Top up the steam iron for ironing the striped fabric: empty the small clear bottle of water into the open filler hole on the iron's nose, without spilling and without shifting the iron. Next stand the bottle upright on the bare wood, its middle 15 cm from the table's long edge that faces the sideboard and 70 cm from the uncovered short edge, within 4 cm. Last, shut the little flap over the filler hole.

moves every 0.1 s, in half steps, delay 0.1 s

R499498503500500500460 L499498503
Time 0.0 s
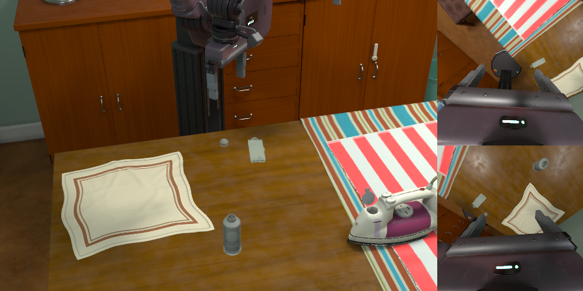C537 R501700570500600500444500417110e456634631 L585681657500600500444500417110e551624740

R493512497498502497460e487506499
R485536488492502491460e458518499
R476560478487502484500e427542491 L498500504
R470576469482504481500
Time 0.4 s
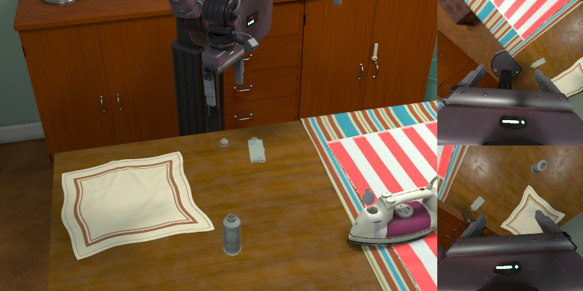C537 R499706567504600496444499417105e451636631 L585681657500600500444500417110e551624740

R470584465480506477468
R474584464480506477500 L499498503
R479584464479506475500e430572506
R479584464478506474500e437564517
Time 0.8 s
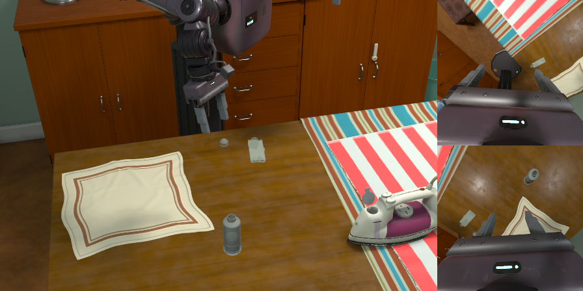C537 R492725559521596482440498420065e431652629 L585680657500600500444500417110e551624740

R479582464478506474500e447556521
R480580463475506473500
R483576463475508473500
R484568465477508472500
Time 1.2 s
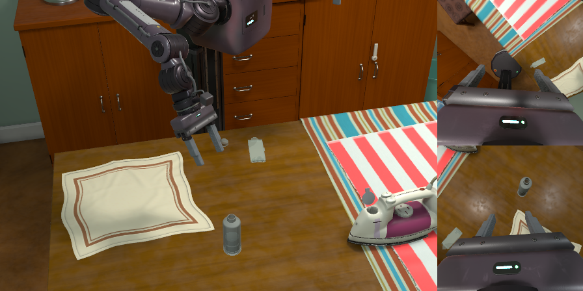C537 R489743550538585465436497424065e419664634 L585681657500600500444500417110e551624740

R487564466477506472500
R489560464475506473500
R492554467476508475500
R495548467475508473500
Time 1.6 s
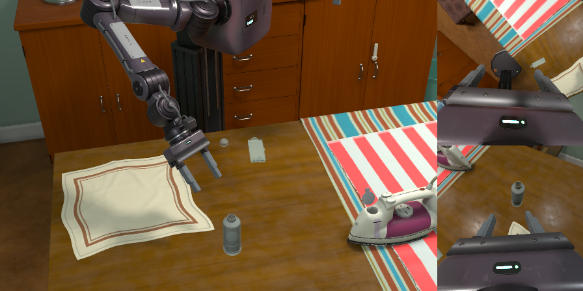C537 R487757542552569449431498427065e414674635 L585681657500600500444500417110e551624740

R499544469476506475500
R502542470477506477500
R508542473485504484500
R514540474493502493500
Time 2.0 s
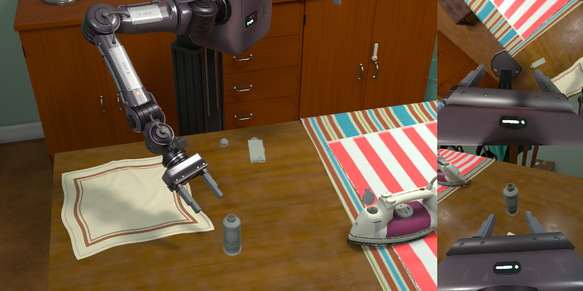C537 R488768535560549437428500431065e414684630 L585681657500600500444500417110e551624740

R512528482
hold
hold
hold
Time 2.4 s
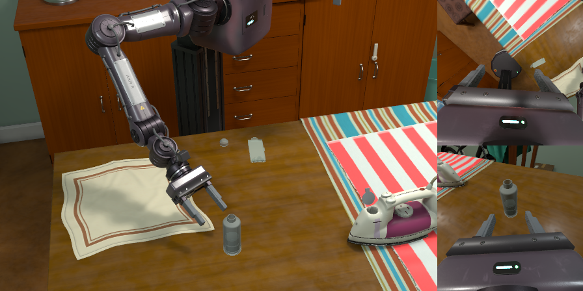C537 R490773532561547436427500431065e418688624 L585681657500600500444500417110e551624740

hold
hold
hold
hold
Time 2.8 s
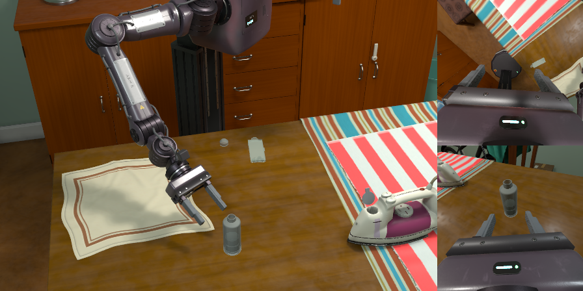C537 R490773532561547436427500431065e418688624 L585681657500600500444500417110e551624740

R498496504
hold
hold
hold
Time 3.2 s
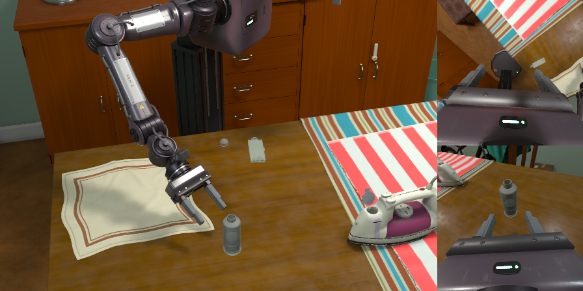C537 R490773532561547436427500431065e418688624 L585681657500600500444500417110e551624740

R512508490500500500496
R527520475
R535526465
R536526464
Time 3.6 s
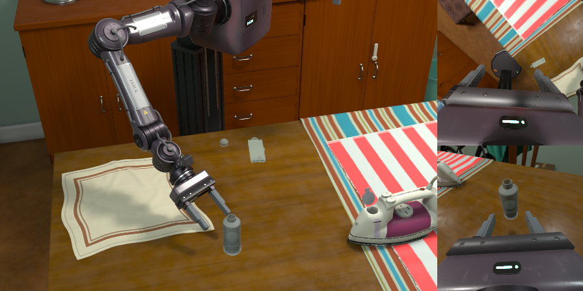C537 R494776528561547436428500431063e420690620 L585680657500600500444500417110e551624740

R536526467500500500496
R534522468
R526516473500502500496
R518512483
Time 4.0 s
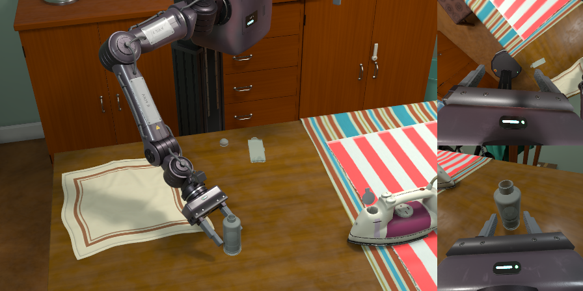C537 R501782520561547436428500431053e429695611 L585681657500600500444500417110e551624740

R508504494498500501497
hold
R498496501500500500500
R499496503500500500496
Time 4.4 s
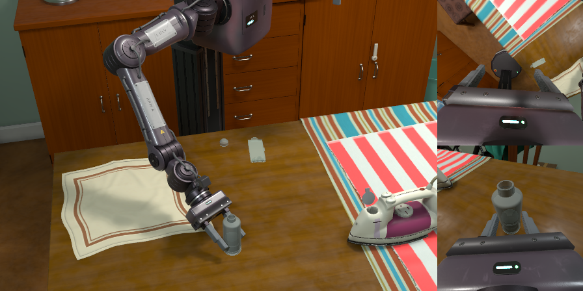C537 R503783518561547436427500431050e432696608 L585681657500600500444500417110e551624740

hold
R499498503500500500496
hold
R499498503500500500496
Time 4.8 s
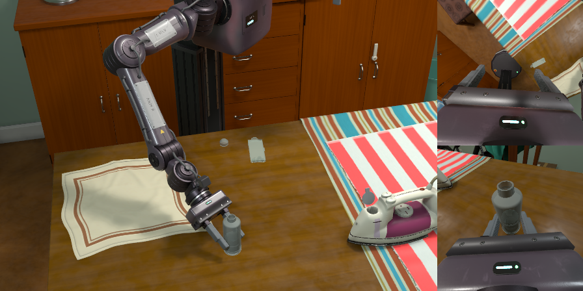C537 R503783518561547436427500431044e432696608 L585681657500600500444500417110e551624740

hold
hold
hold
R506478501
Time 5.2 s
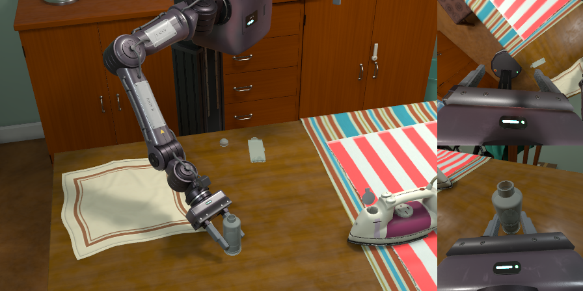C537 R503783518561547436427500431044e432696608 L585681657500600500444500417110e551624740

R516460499497498499500
R532452491488492503500
R547456484479484504500
R561462476473480506500
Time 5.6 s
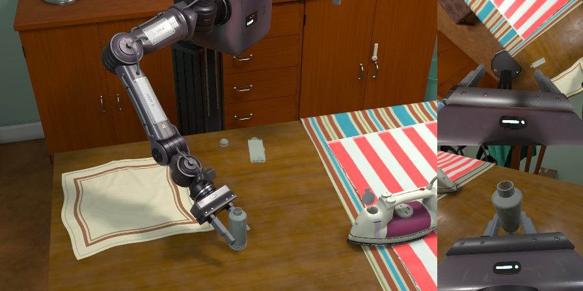C537 R508776517563544436431494428044e431695609 L585680657500600500444500417110e551624740

R572468474471478507500
R582472475471478510500
R591474478472478512500
R597480479473480513500
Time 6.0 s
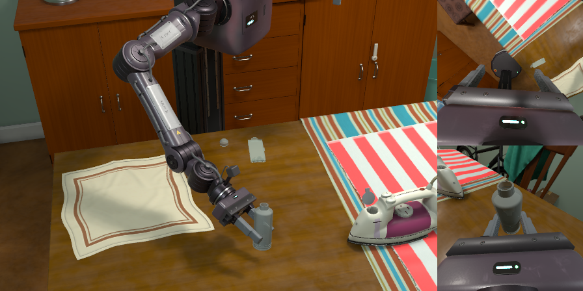C537 R525770510571536439445474421044e439698603 L585681657500600500444500417110e551624740

R599482480471480514500
R602486483471480514500
R603488485474482515500e587516472
R602492488473482518500e592516475
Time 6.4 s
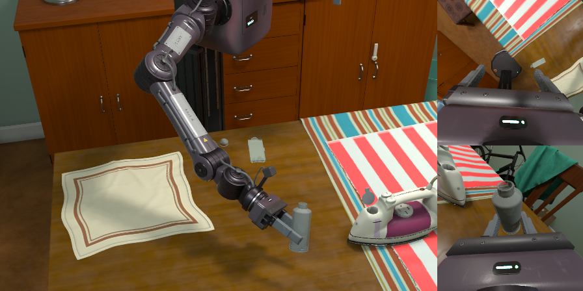C537 R547767505576531443461452421044e453703597 L585681657500600500444500417110e551624740

R602492491472482519500e596514482
R596498497474484519500e592516490
R591496500474484519500
R580498505473484520500
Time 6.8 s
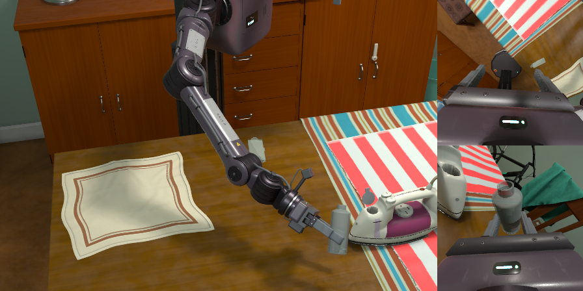C537 R569767503579532448480433429044e472705592 L585681657500600500444500417110e551624740

R569498510473486520500
R556500516474488522500
R543502522477488523500
R527502523482492517500
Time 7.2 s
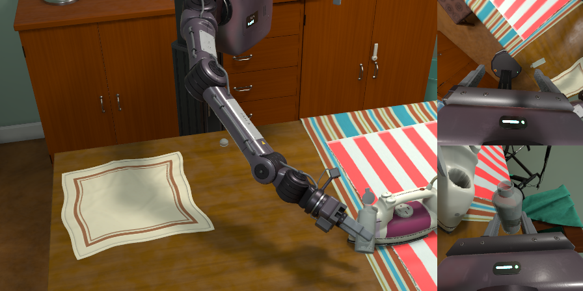C537 R584768504579535450500418443044e486707593 L585681657500600500444500417110e550624740

R514504522489496509500
R504502517
hold
R498496504
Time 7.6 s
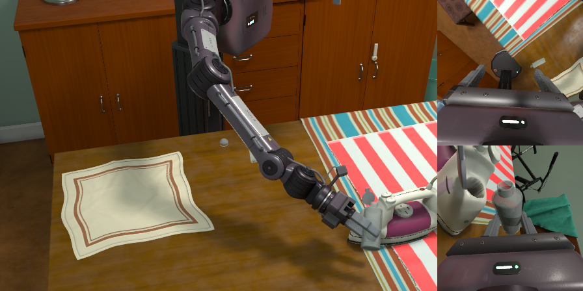C537 R587769508578537450507415448044e488706593 L585681657500600500444500417110e550624740

hold
hold
hold
hold
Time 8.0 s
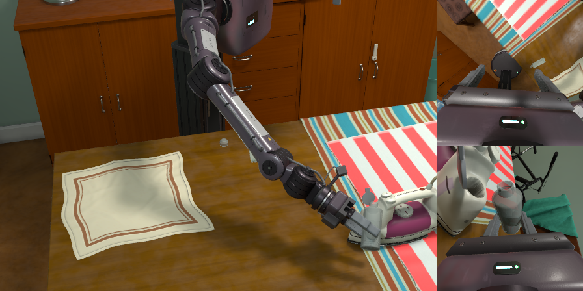C537 R587769507578537450507415448044e488706593 L585681657500600500444500417110e550624740

R499494506
hold
hold
hold
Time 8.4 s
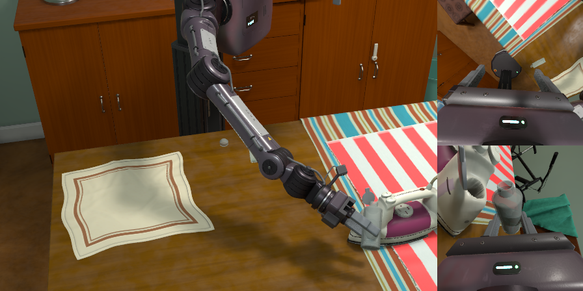C537 R587769508578537450507415448044e488705593 L585681657500600500444500417110e550624740

R500492500487500502500
R500486500473500506500
R498484501468500507500e500514500
R497482499467500505500
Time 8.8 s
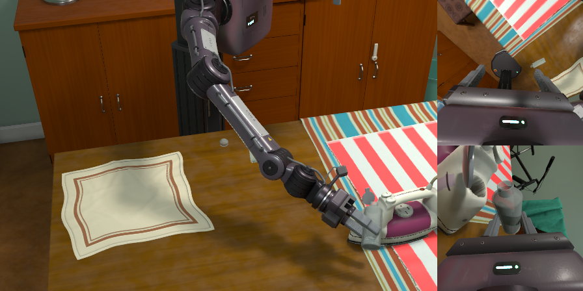C537 R587767507577532445509409459044e488705593 L585681657500600500444500417110e550624740

R497486499468500507500
R498484501470500505500
R499484503476500504500
R499488503482500502500
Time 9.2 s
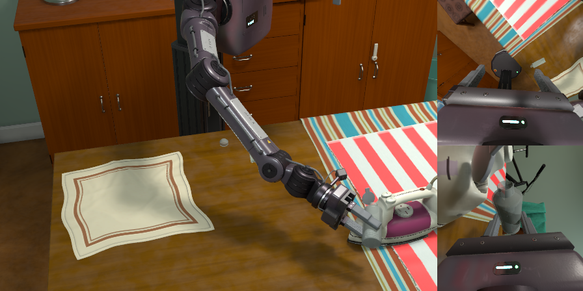C537 R587765506576523439514403481044e487707593 L585681657500600500444500417110e550624740

R499488503487500502500
R498490501489500502500
R499492503492500503500
R499494503494500502500
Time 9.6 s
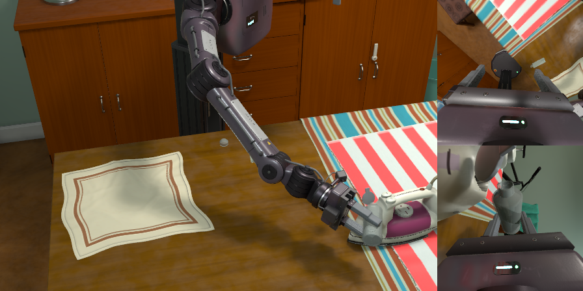C537 R587763506576518437516402490044e487707593 L585681657500600500444500417110e550624740

R498494504496500501500e501514502
R498494504496500501500e501512502
R498494504496500501500
R501492504496500501500
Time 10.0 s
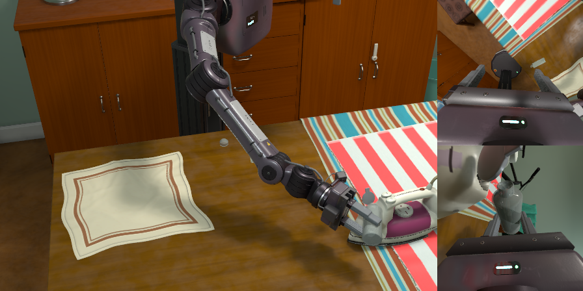C537 R587763506575517437517402494044e487708593 L585681657500600500444500417110e550624740

R499492503494500502500
R499492503494500502500
R498492504493500500500
R499492506493500500500
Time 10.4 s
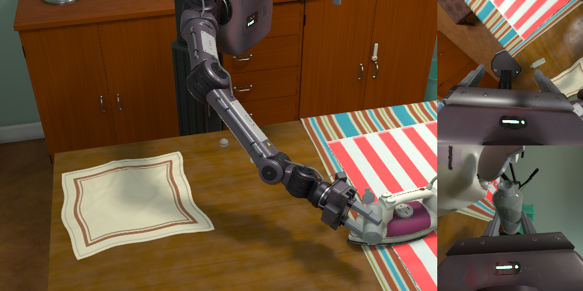C537 R587762506575515436517402498044e487708593 L585681657500600500444500417110e550624740

R499494506494500502500
R501492504494500502500
R501490504493500500500
R499492506491500501500
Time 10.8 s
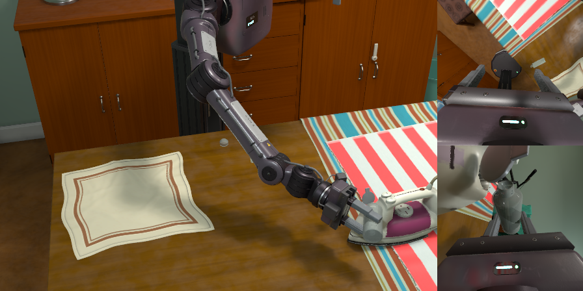C537 R587761507575512435518402503044e487709593 L585681657500600500444500417110e550624740

R498492504491500501500
R499490506491500501500
R499488506489500502500
R499488506486500504500
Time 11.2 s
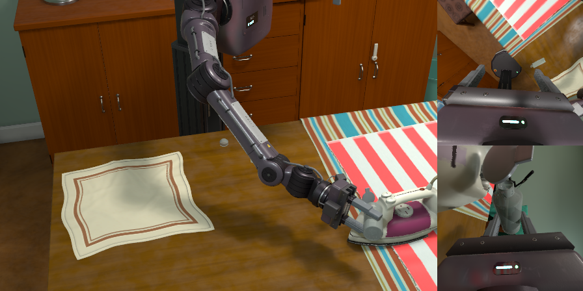C537 R587760507575509435519402509044e488709593 L585681657500600500444500417110e550624740

R500486507483500504500e507514503
R501484509481500503500e505520504
R499484510476500504500e511514505
R502480513472500504500
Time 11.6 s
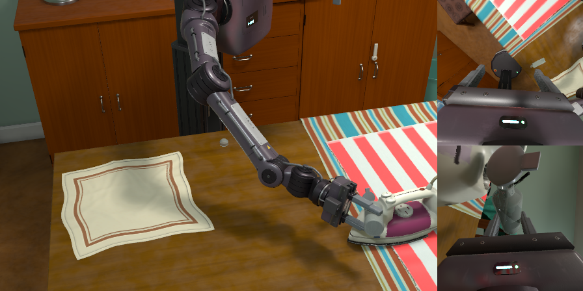C537 R587757508575502434523405522044e487710593 L585681657500600500444500417110e550624740

R501476516467500505506
R502476518467500508500e509522506
R503478519467500508500e512524507
R500478519467500505500
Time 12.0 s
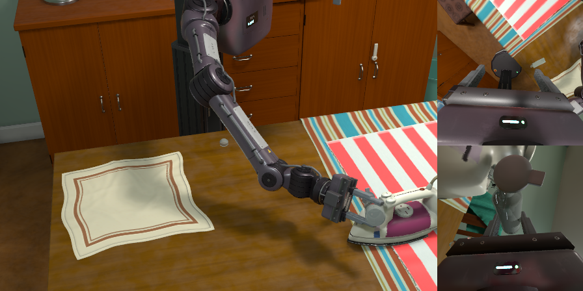C537 R588753511575491435527414544044e489713594 L585680657500600500444500417110e550624740

R503480519469498504500
R502484518474500505500e513522508
R500490512485500503500
hold
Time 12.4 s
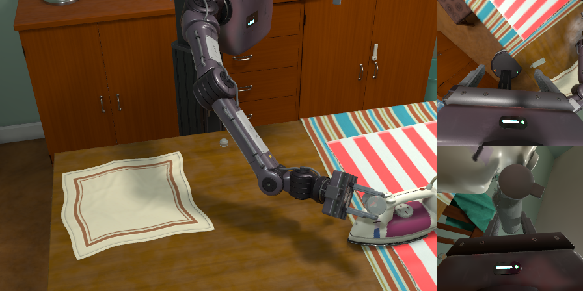C537 R589750514576480438531426560044e491716595 L585681657500600500444500417110e550624740

hold
hold
R498504497515500497500
R495510489527500494500
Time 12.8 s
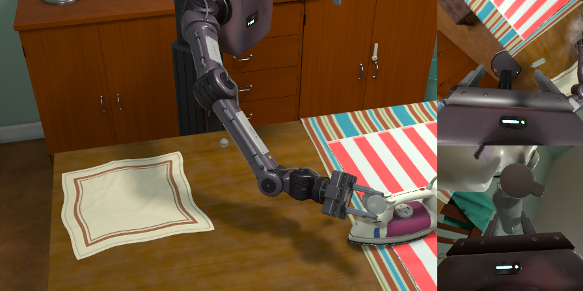C537 R588750514576480438530426560044e491717595 L585681657500600500444500417110e550624740

R493512486532500493500
R494516487534500494500
R494518487537500495500
R498518489536500493500
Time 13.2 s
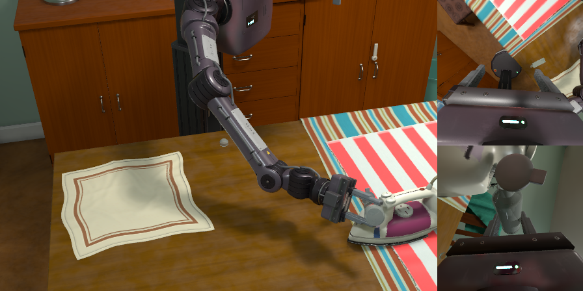C537 R587754510575493434526412540044e488715594 L585681657500600500444500417110e550624740

R498516489536500493500
R497514488537500495500
R493504483536500496500
R490496478534500497500
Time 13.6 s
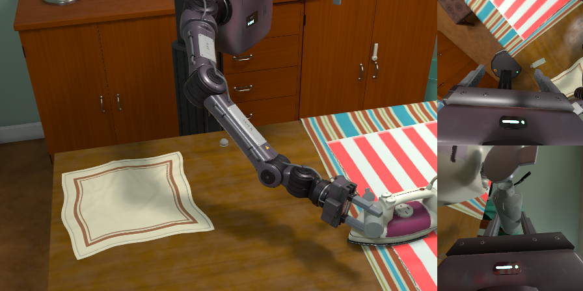C537 R587758507575507434521403513044e485713594 L585681657500600500444500417110e550624740

R489494483535500499500
R488496493537500497500
R484498505537500497500
R482500519537500497500
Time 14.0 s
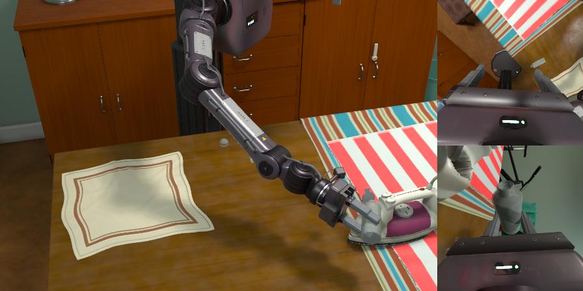C537 R585758503576523439518403487044e482709593 L585681657500600500444500417110e550624740

R477500534537500497500
R474504548535498499500e458476499
R471504562535498499500e452476500
R467506574537498497500e446480505
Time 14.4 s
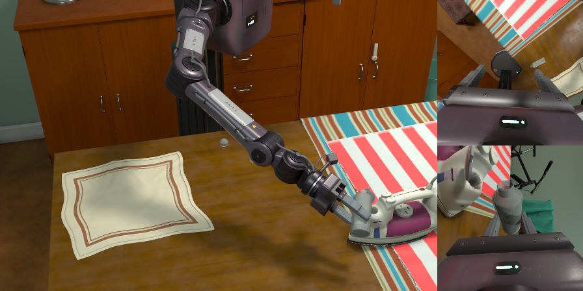C537 R579759511576537447516410461044e473704592 L585681657500600500444500417110e550624740

R464506586537496497500
R461506597534496497500
R462508602532496498500
R465508602532496498500
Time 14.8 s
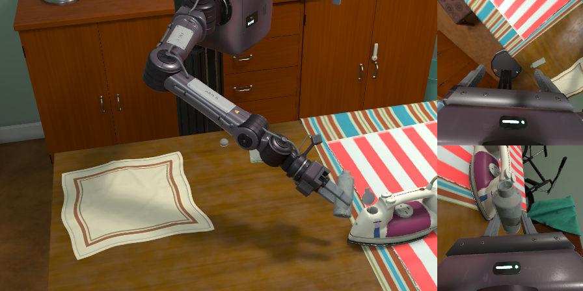C537 R572761530578548460515423438044e458700595 L585681657500600500444500417110e551624740

R465508602531496496500
R465508602528496496500
R466506604527496497500
R466508604527496497500
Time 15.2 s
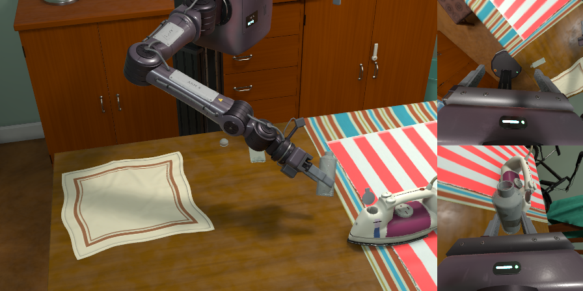C537 R564763552580553473515438423044e445698600 L585681657500600500444500417110e551624740

R467508603527496497500
R467508603527496497500
R467510603527496497500
R467510603528496496500e464498526
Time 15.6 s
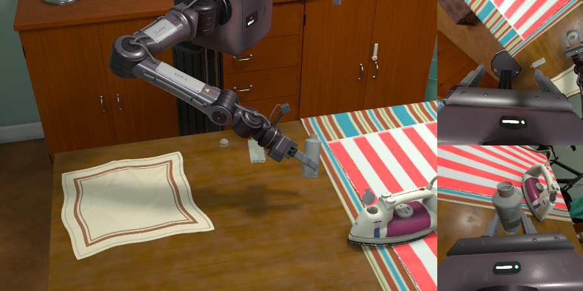C537 R557765575582555486515455412044e435696606 L585681657500600500444500417110e551624740

R468510605530496495500e466498525
R470510604530496495500e472496526
R470510604530496495500
R472516602533496495500
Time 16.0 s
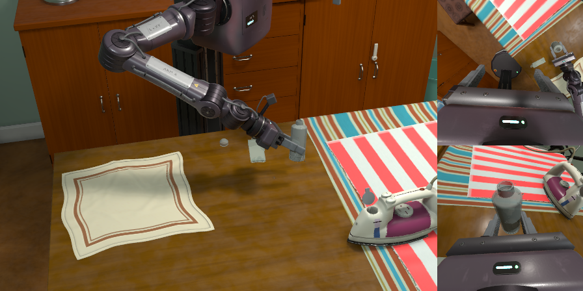C537 R550768597584554500516475405044e427695612 L585681657500600500444500417110e551624740

R476516598534494494500
R478518591534494494500
R479530576523496495500
R479542562
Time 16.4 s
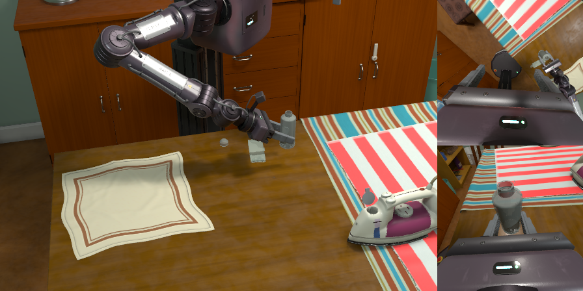C537 R545772617586548516519498402044e424693615 L585681657500600500444500417110e551624740

R484546542502500499500
R493542519
R497530507
R498516501498500501532
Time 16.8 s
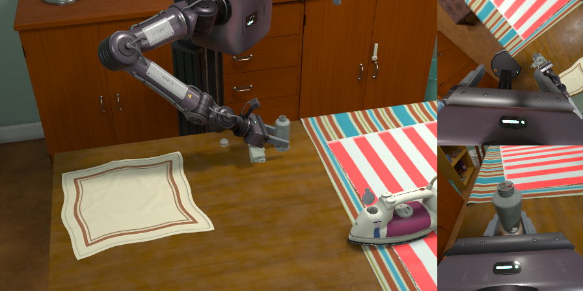C537 R543782624587546517519500402044e428695611 L585681657500600500444500417110e551624740

R499504503
R499500503
hold
hold
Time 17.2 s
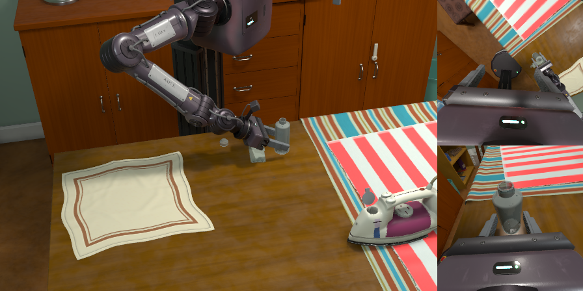C537 R543783625587547517519500402063e430695610 L585681657500600500444500417110e551624740

hold
hold
hold
hold
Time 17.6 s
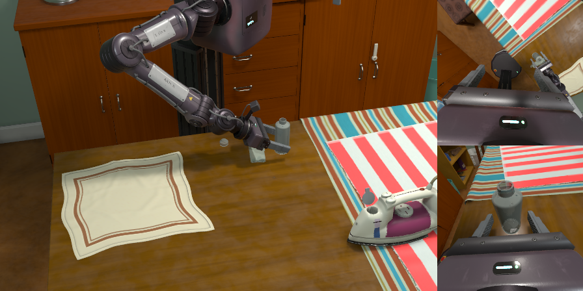C537 R543783624587547517519500402076e430695610 L585681657500600500444500417110e551624740

hold
R500500500
hold
hold
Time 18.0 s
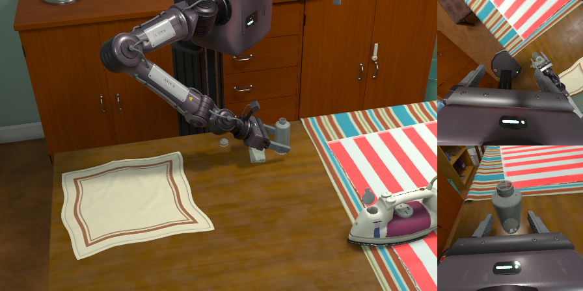C537 R543783624587547517519500402076e430695610 L585681657500600500444500417110e551624740

hold
hold
hold
hold
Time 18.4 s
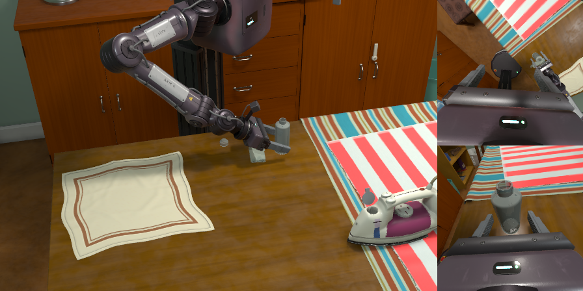C537 R543783624587547517519500402076e430695610 L585681657500600500444500417110e551624740

hold
hold
hold
hold
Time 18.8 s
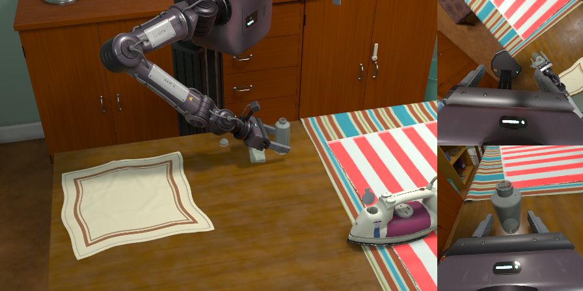C537 R543783624587547517519500402076e430695610 L585681657500600500444500417110e551624740

R502472503
R507442503
R512416500
R516406495500502500500
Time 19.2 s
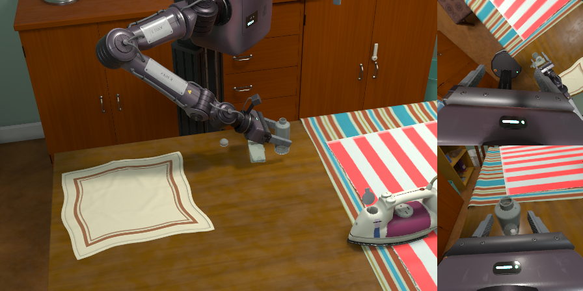C537 R544775624587547517519500402076e427694613 L585681657500600500444500417110e551624740

R519416485501512502500
R521432474503524505460
R525444462502532506460
R530454454502536506460
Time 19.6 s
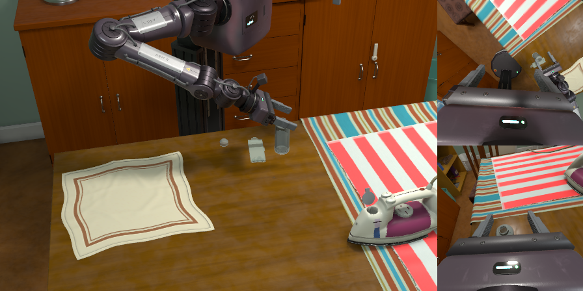C537 R548758619587549506507502400076e420690621 L585681657500600500444500417110e551624740

R533464445502538506500
R536470435502538506460
R539478424502538506460
R540486416502536506460
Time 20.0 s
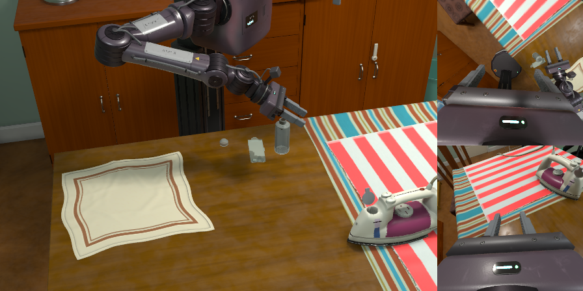C537 R556751606583553483478503402036e424693616 L585681657500600500444500417110e551624740

R543496409503536508464
R545502405503536508500
R545508405502536506500
R544512406502534506500
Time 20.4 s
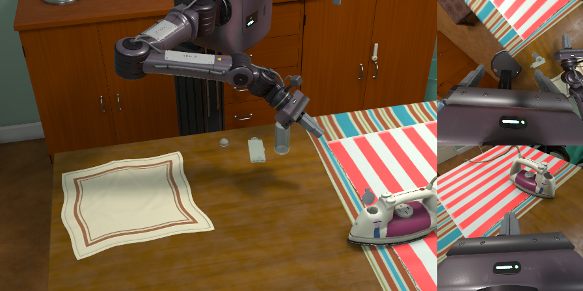C537 R565751585572558463452503412000e438696604 L585681657500600500444500417110e551624740

R542518408502532506500e583508459
R541522406502532506500e588504466
R539526407502532506500e591506474
R540530411502532506500e594510479
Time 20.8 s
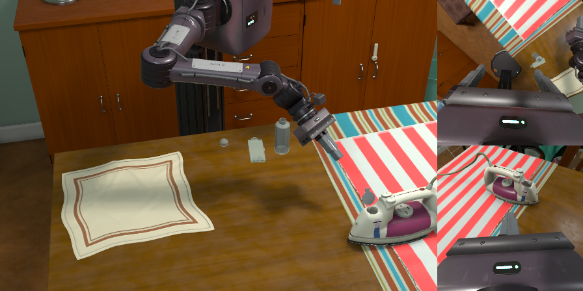C537 R575755563558562448432502426000e456698595 L585681657500600500444500417110e551624740

R540536416501526504500e590512488
R538538423501518504500
R530532440
R522524461
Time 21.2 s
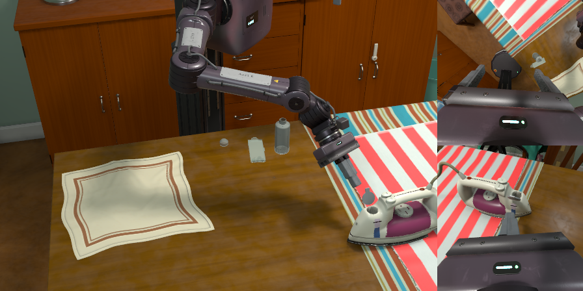C537 R583763545546565439420500439000e474700592 L585681657500600500444500417110e551624740

R510514482
hold
hold
hold
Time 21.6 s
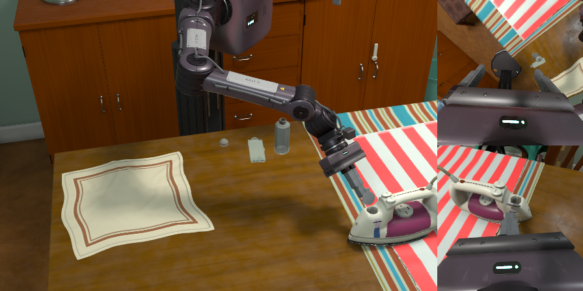C537 R586766541547564439421500439000e479702592 L585681657500600500444500417110e550624740

hold
hold
hold
hold
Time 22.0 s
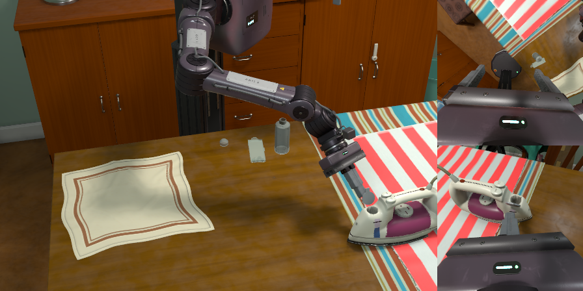C537 R586766541547565439421500439000e479702592 L585681657500600500444500417110e551624740

R502492492
R505486482
R507480481
R506478484
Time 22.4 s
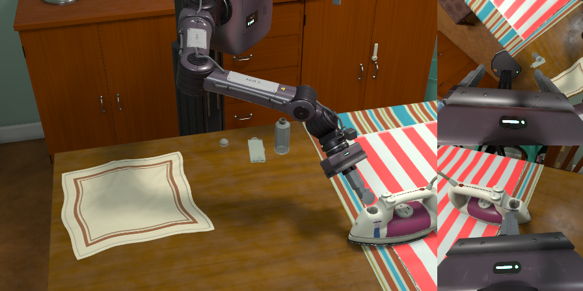C537 R586765538546565439421500439000e479702592 L585681657500600500444500417110e550624740

R506480484
R505484482
R506490480
R507494481
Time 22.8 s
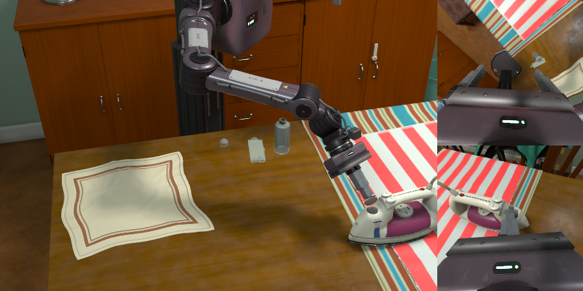C537 R588761533547565440421500439000e481701592 L585681657500600500444500417110e550624740

R506498484
R506500484
R503504483
R503506486
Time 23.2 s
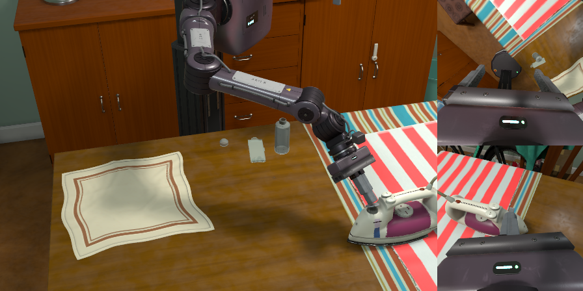C537 R589761529547564439421500439000e484701592 L585681657500600500444500417110e550624740

R503508491
R503506491
R503508493
R501510494
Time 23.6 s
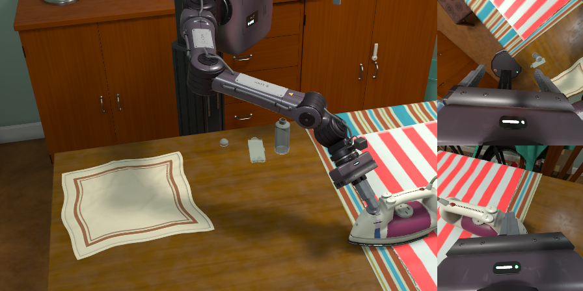C537 R590763526547564439421500439000e486702592 L585681657500600500444500417110e550624740

hold
hold
hold
hold
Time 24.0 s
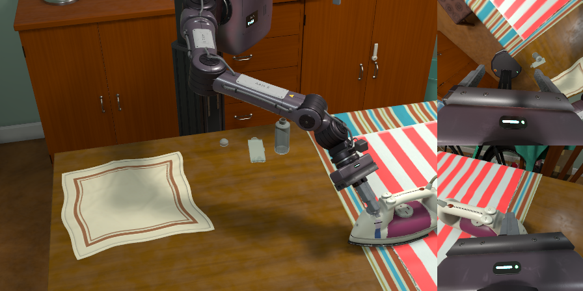C537 R590764525547564439421500439000e487703592 L585681657500600500444500417110e551624740

hold
R492478510e496486498
R486450519501502502540e485476495
R478424532500502500540e471472495
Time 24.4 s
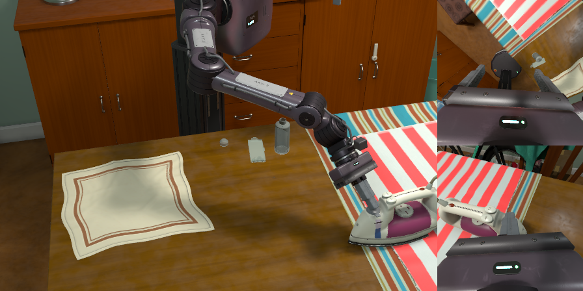C537 R589761526547564439421500439000e486702592 L585681657500600500444500417110e550624740

R466420546500500500540
R458426556500500500540
R455434559500500500540
R460452553500500500540
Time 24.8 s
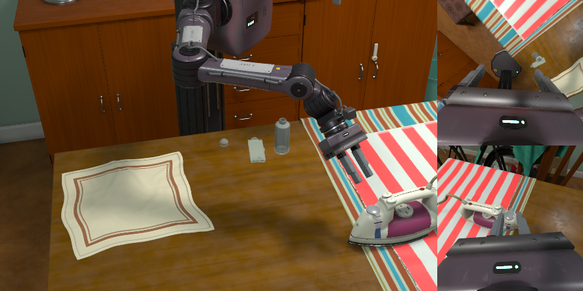C537 R582745536547564439420500440035e476696592 L585680657500600500444500417110e550624740

R468468543500500500540
R482484524498500501540
R494494509500500500539
hold
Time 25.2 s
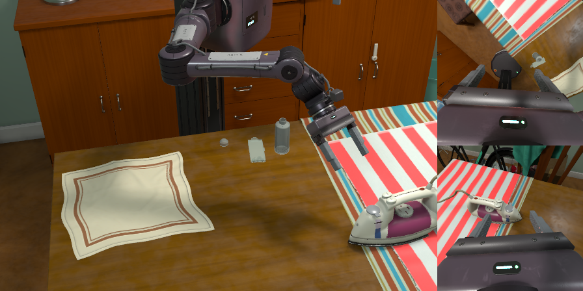C537 R577740543547564439420500439092e469695592 L585681657500600500444500417110e550624740

hold
hold
hold
hold
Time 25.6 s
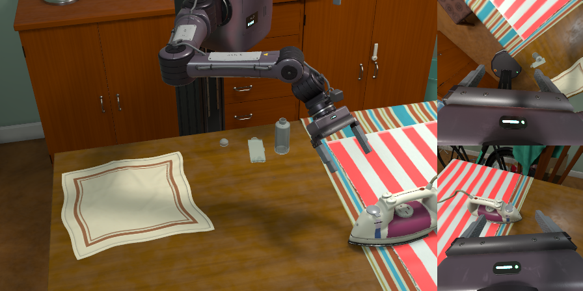C537 R577740543547564439420500440110e469695592 L585681657500600500444500417110e550624740

hold
hold
hold
hold
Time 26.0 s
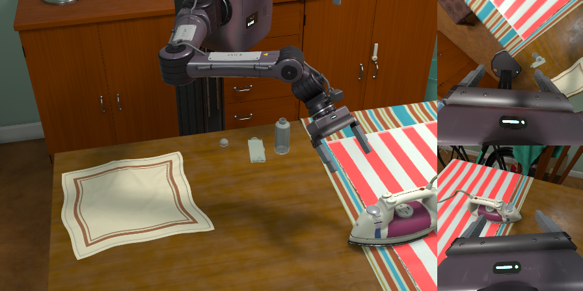C537 R577740543547564439420500440110e469695592 L585681657500600500444500417110e550624740

hold
hold
hold
hold
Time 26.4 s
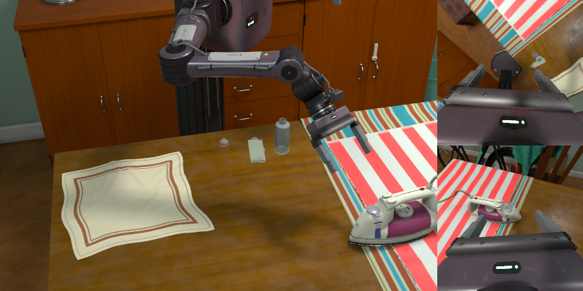C537 R577740543547564439420500440110e469695592 L585681657500600500444500417110e550624740

hold
hold
hold
hold
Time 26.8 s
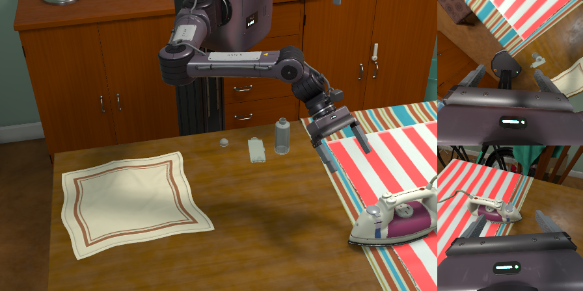C537 R577740543547564439420500440110e469695592 L585681657500600500444500417110e550624740

hold
hold
hold
hold
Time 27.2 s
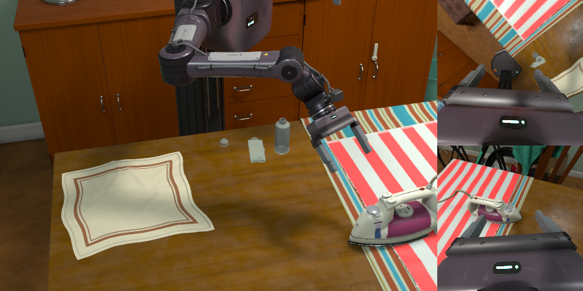C537 R577740543547564439420500440110e469695592 L585681657500600500444500417110e550624740

hold
hold
hold
hold
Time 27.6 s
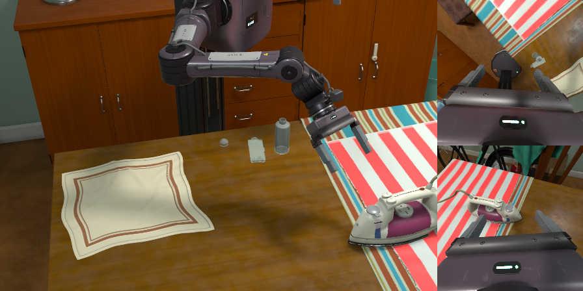C537 R577740543547564439420500440110e469695592 L585681657500600500444500417110e550624740

hold
hold
hold
hold
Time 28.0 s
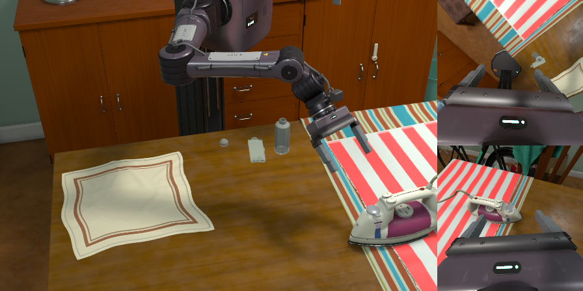C537 R577740543547564439420500440110e469695592 L585681657500600500444500417110e550624740

hold
hold
hold
hold
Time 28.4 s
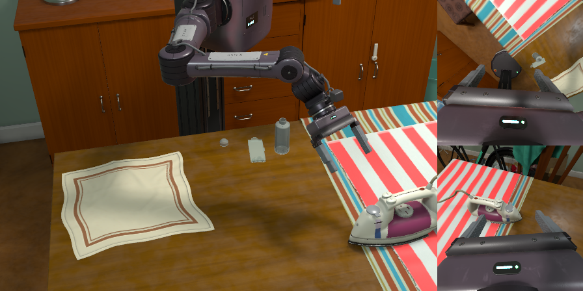C537 R577740543547564439420500440110e469695592 L585681657500600500444500417110e550624740

hold
hold
hold
hold
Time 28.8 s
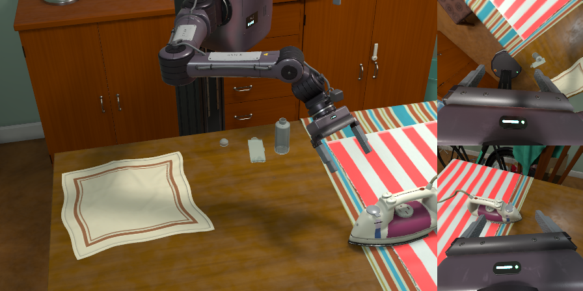C537 R577740543547564439420500440110e469695592 L585681657500600500444500417110e550624740

hold
hold
hold
hold
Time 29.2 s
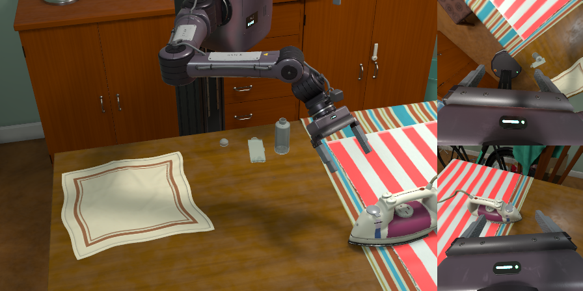C537 R577740543547564439420500440110e469695592 L585681657500600500444500417110e550624740

hold
hold
hold
hold
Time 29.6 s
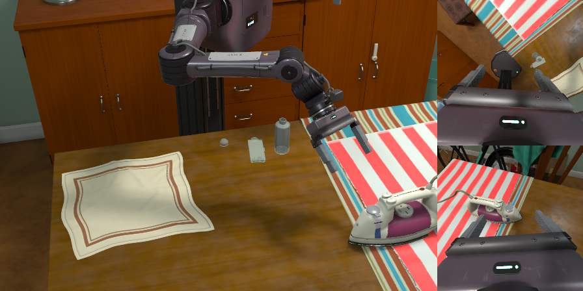C537 R577740543547564439420500440110e469695592 L585681657500600500444500417110e550624740

hold
hold
hold
hold
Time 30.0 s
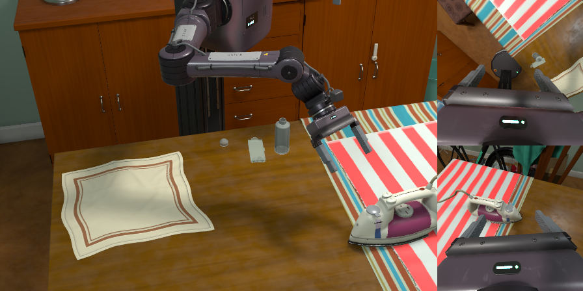C537 R577740543547564439420500440110e469695592 L585681657500600500444500417110e550624740

hold
hold
hold
hold
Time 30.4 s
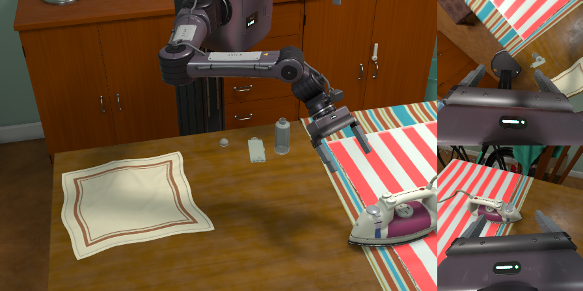C537 R577740543547564439420500440110e469695592 L585681657500600500444500417110e550624740

done
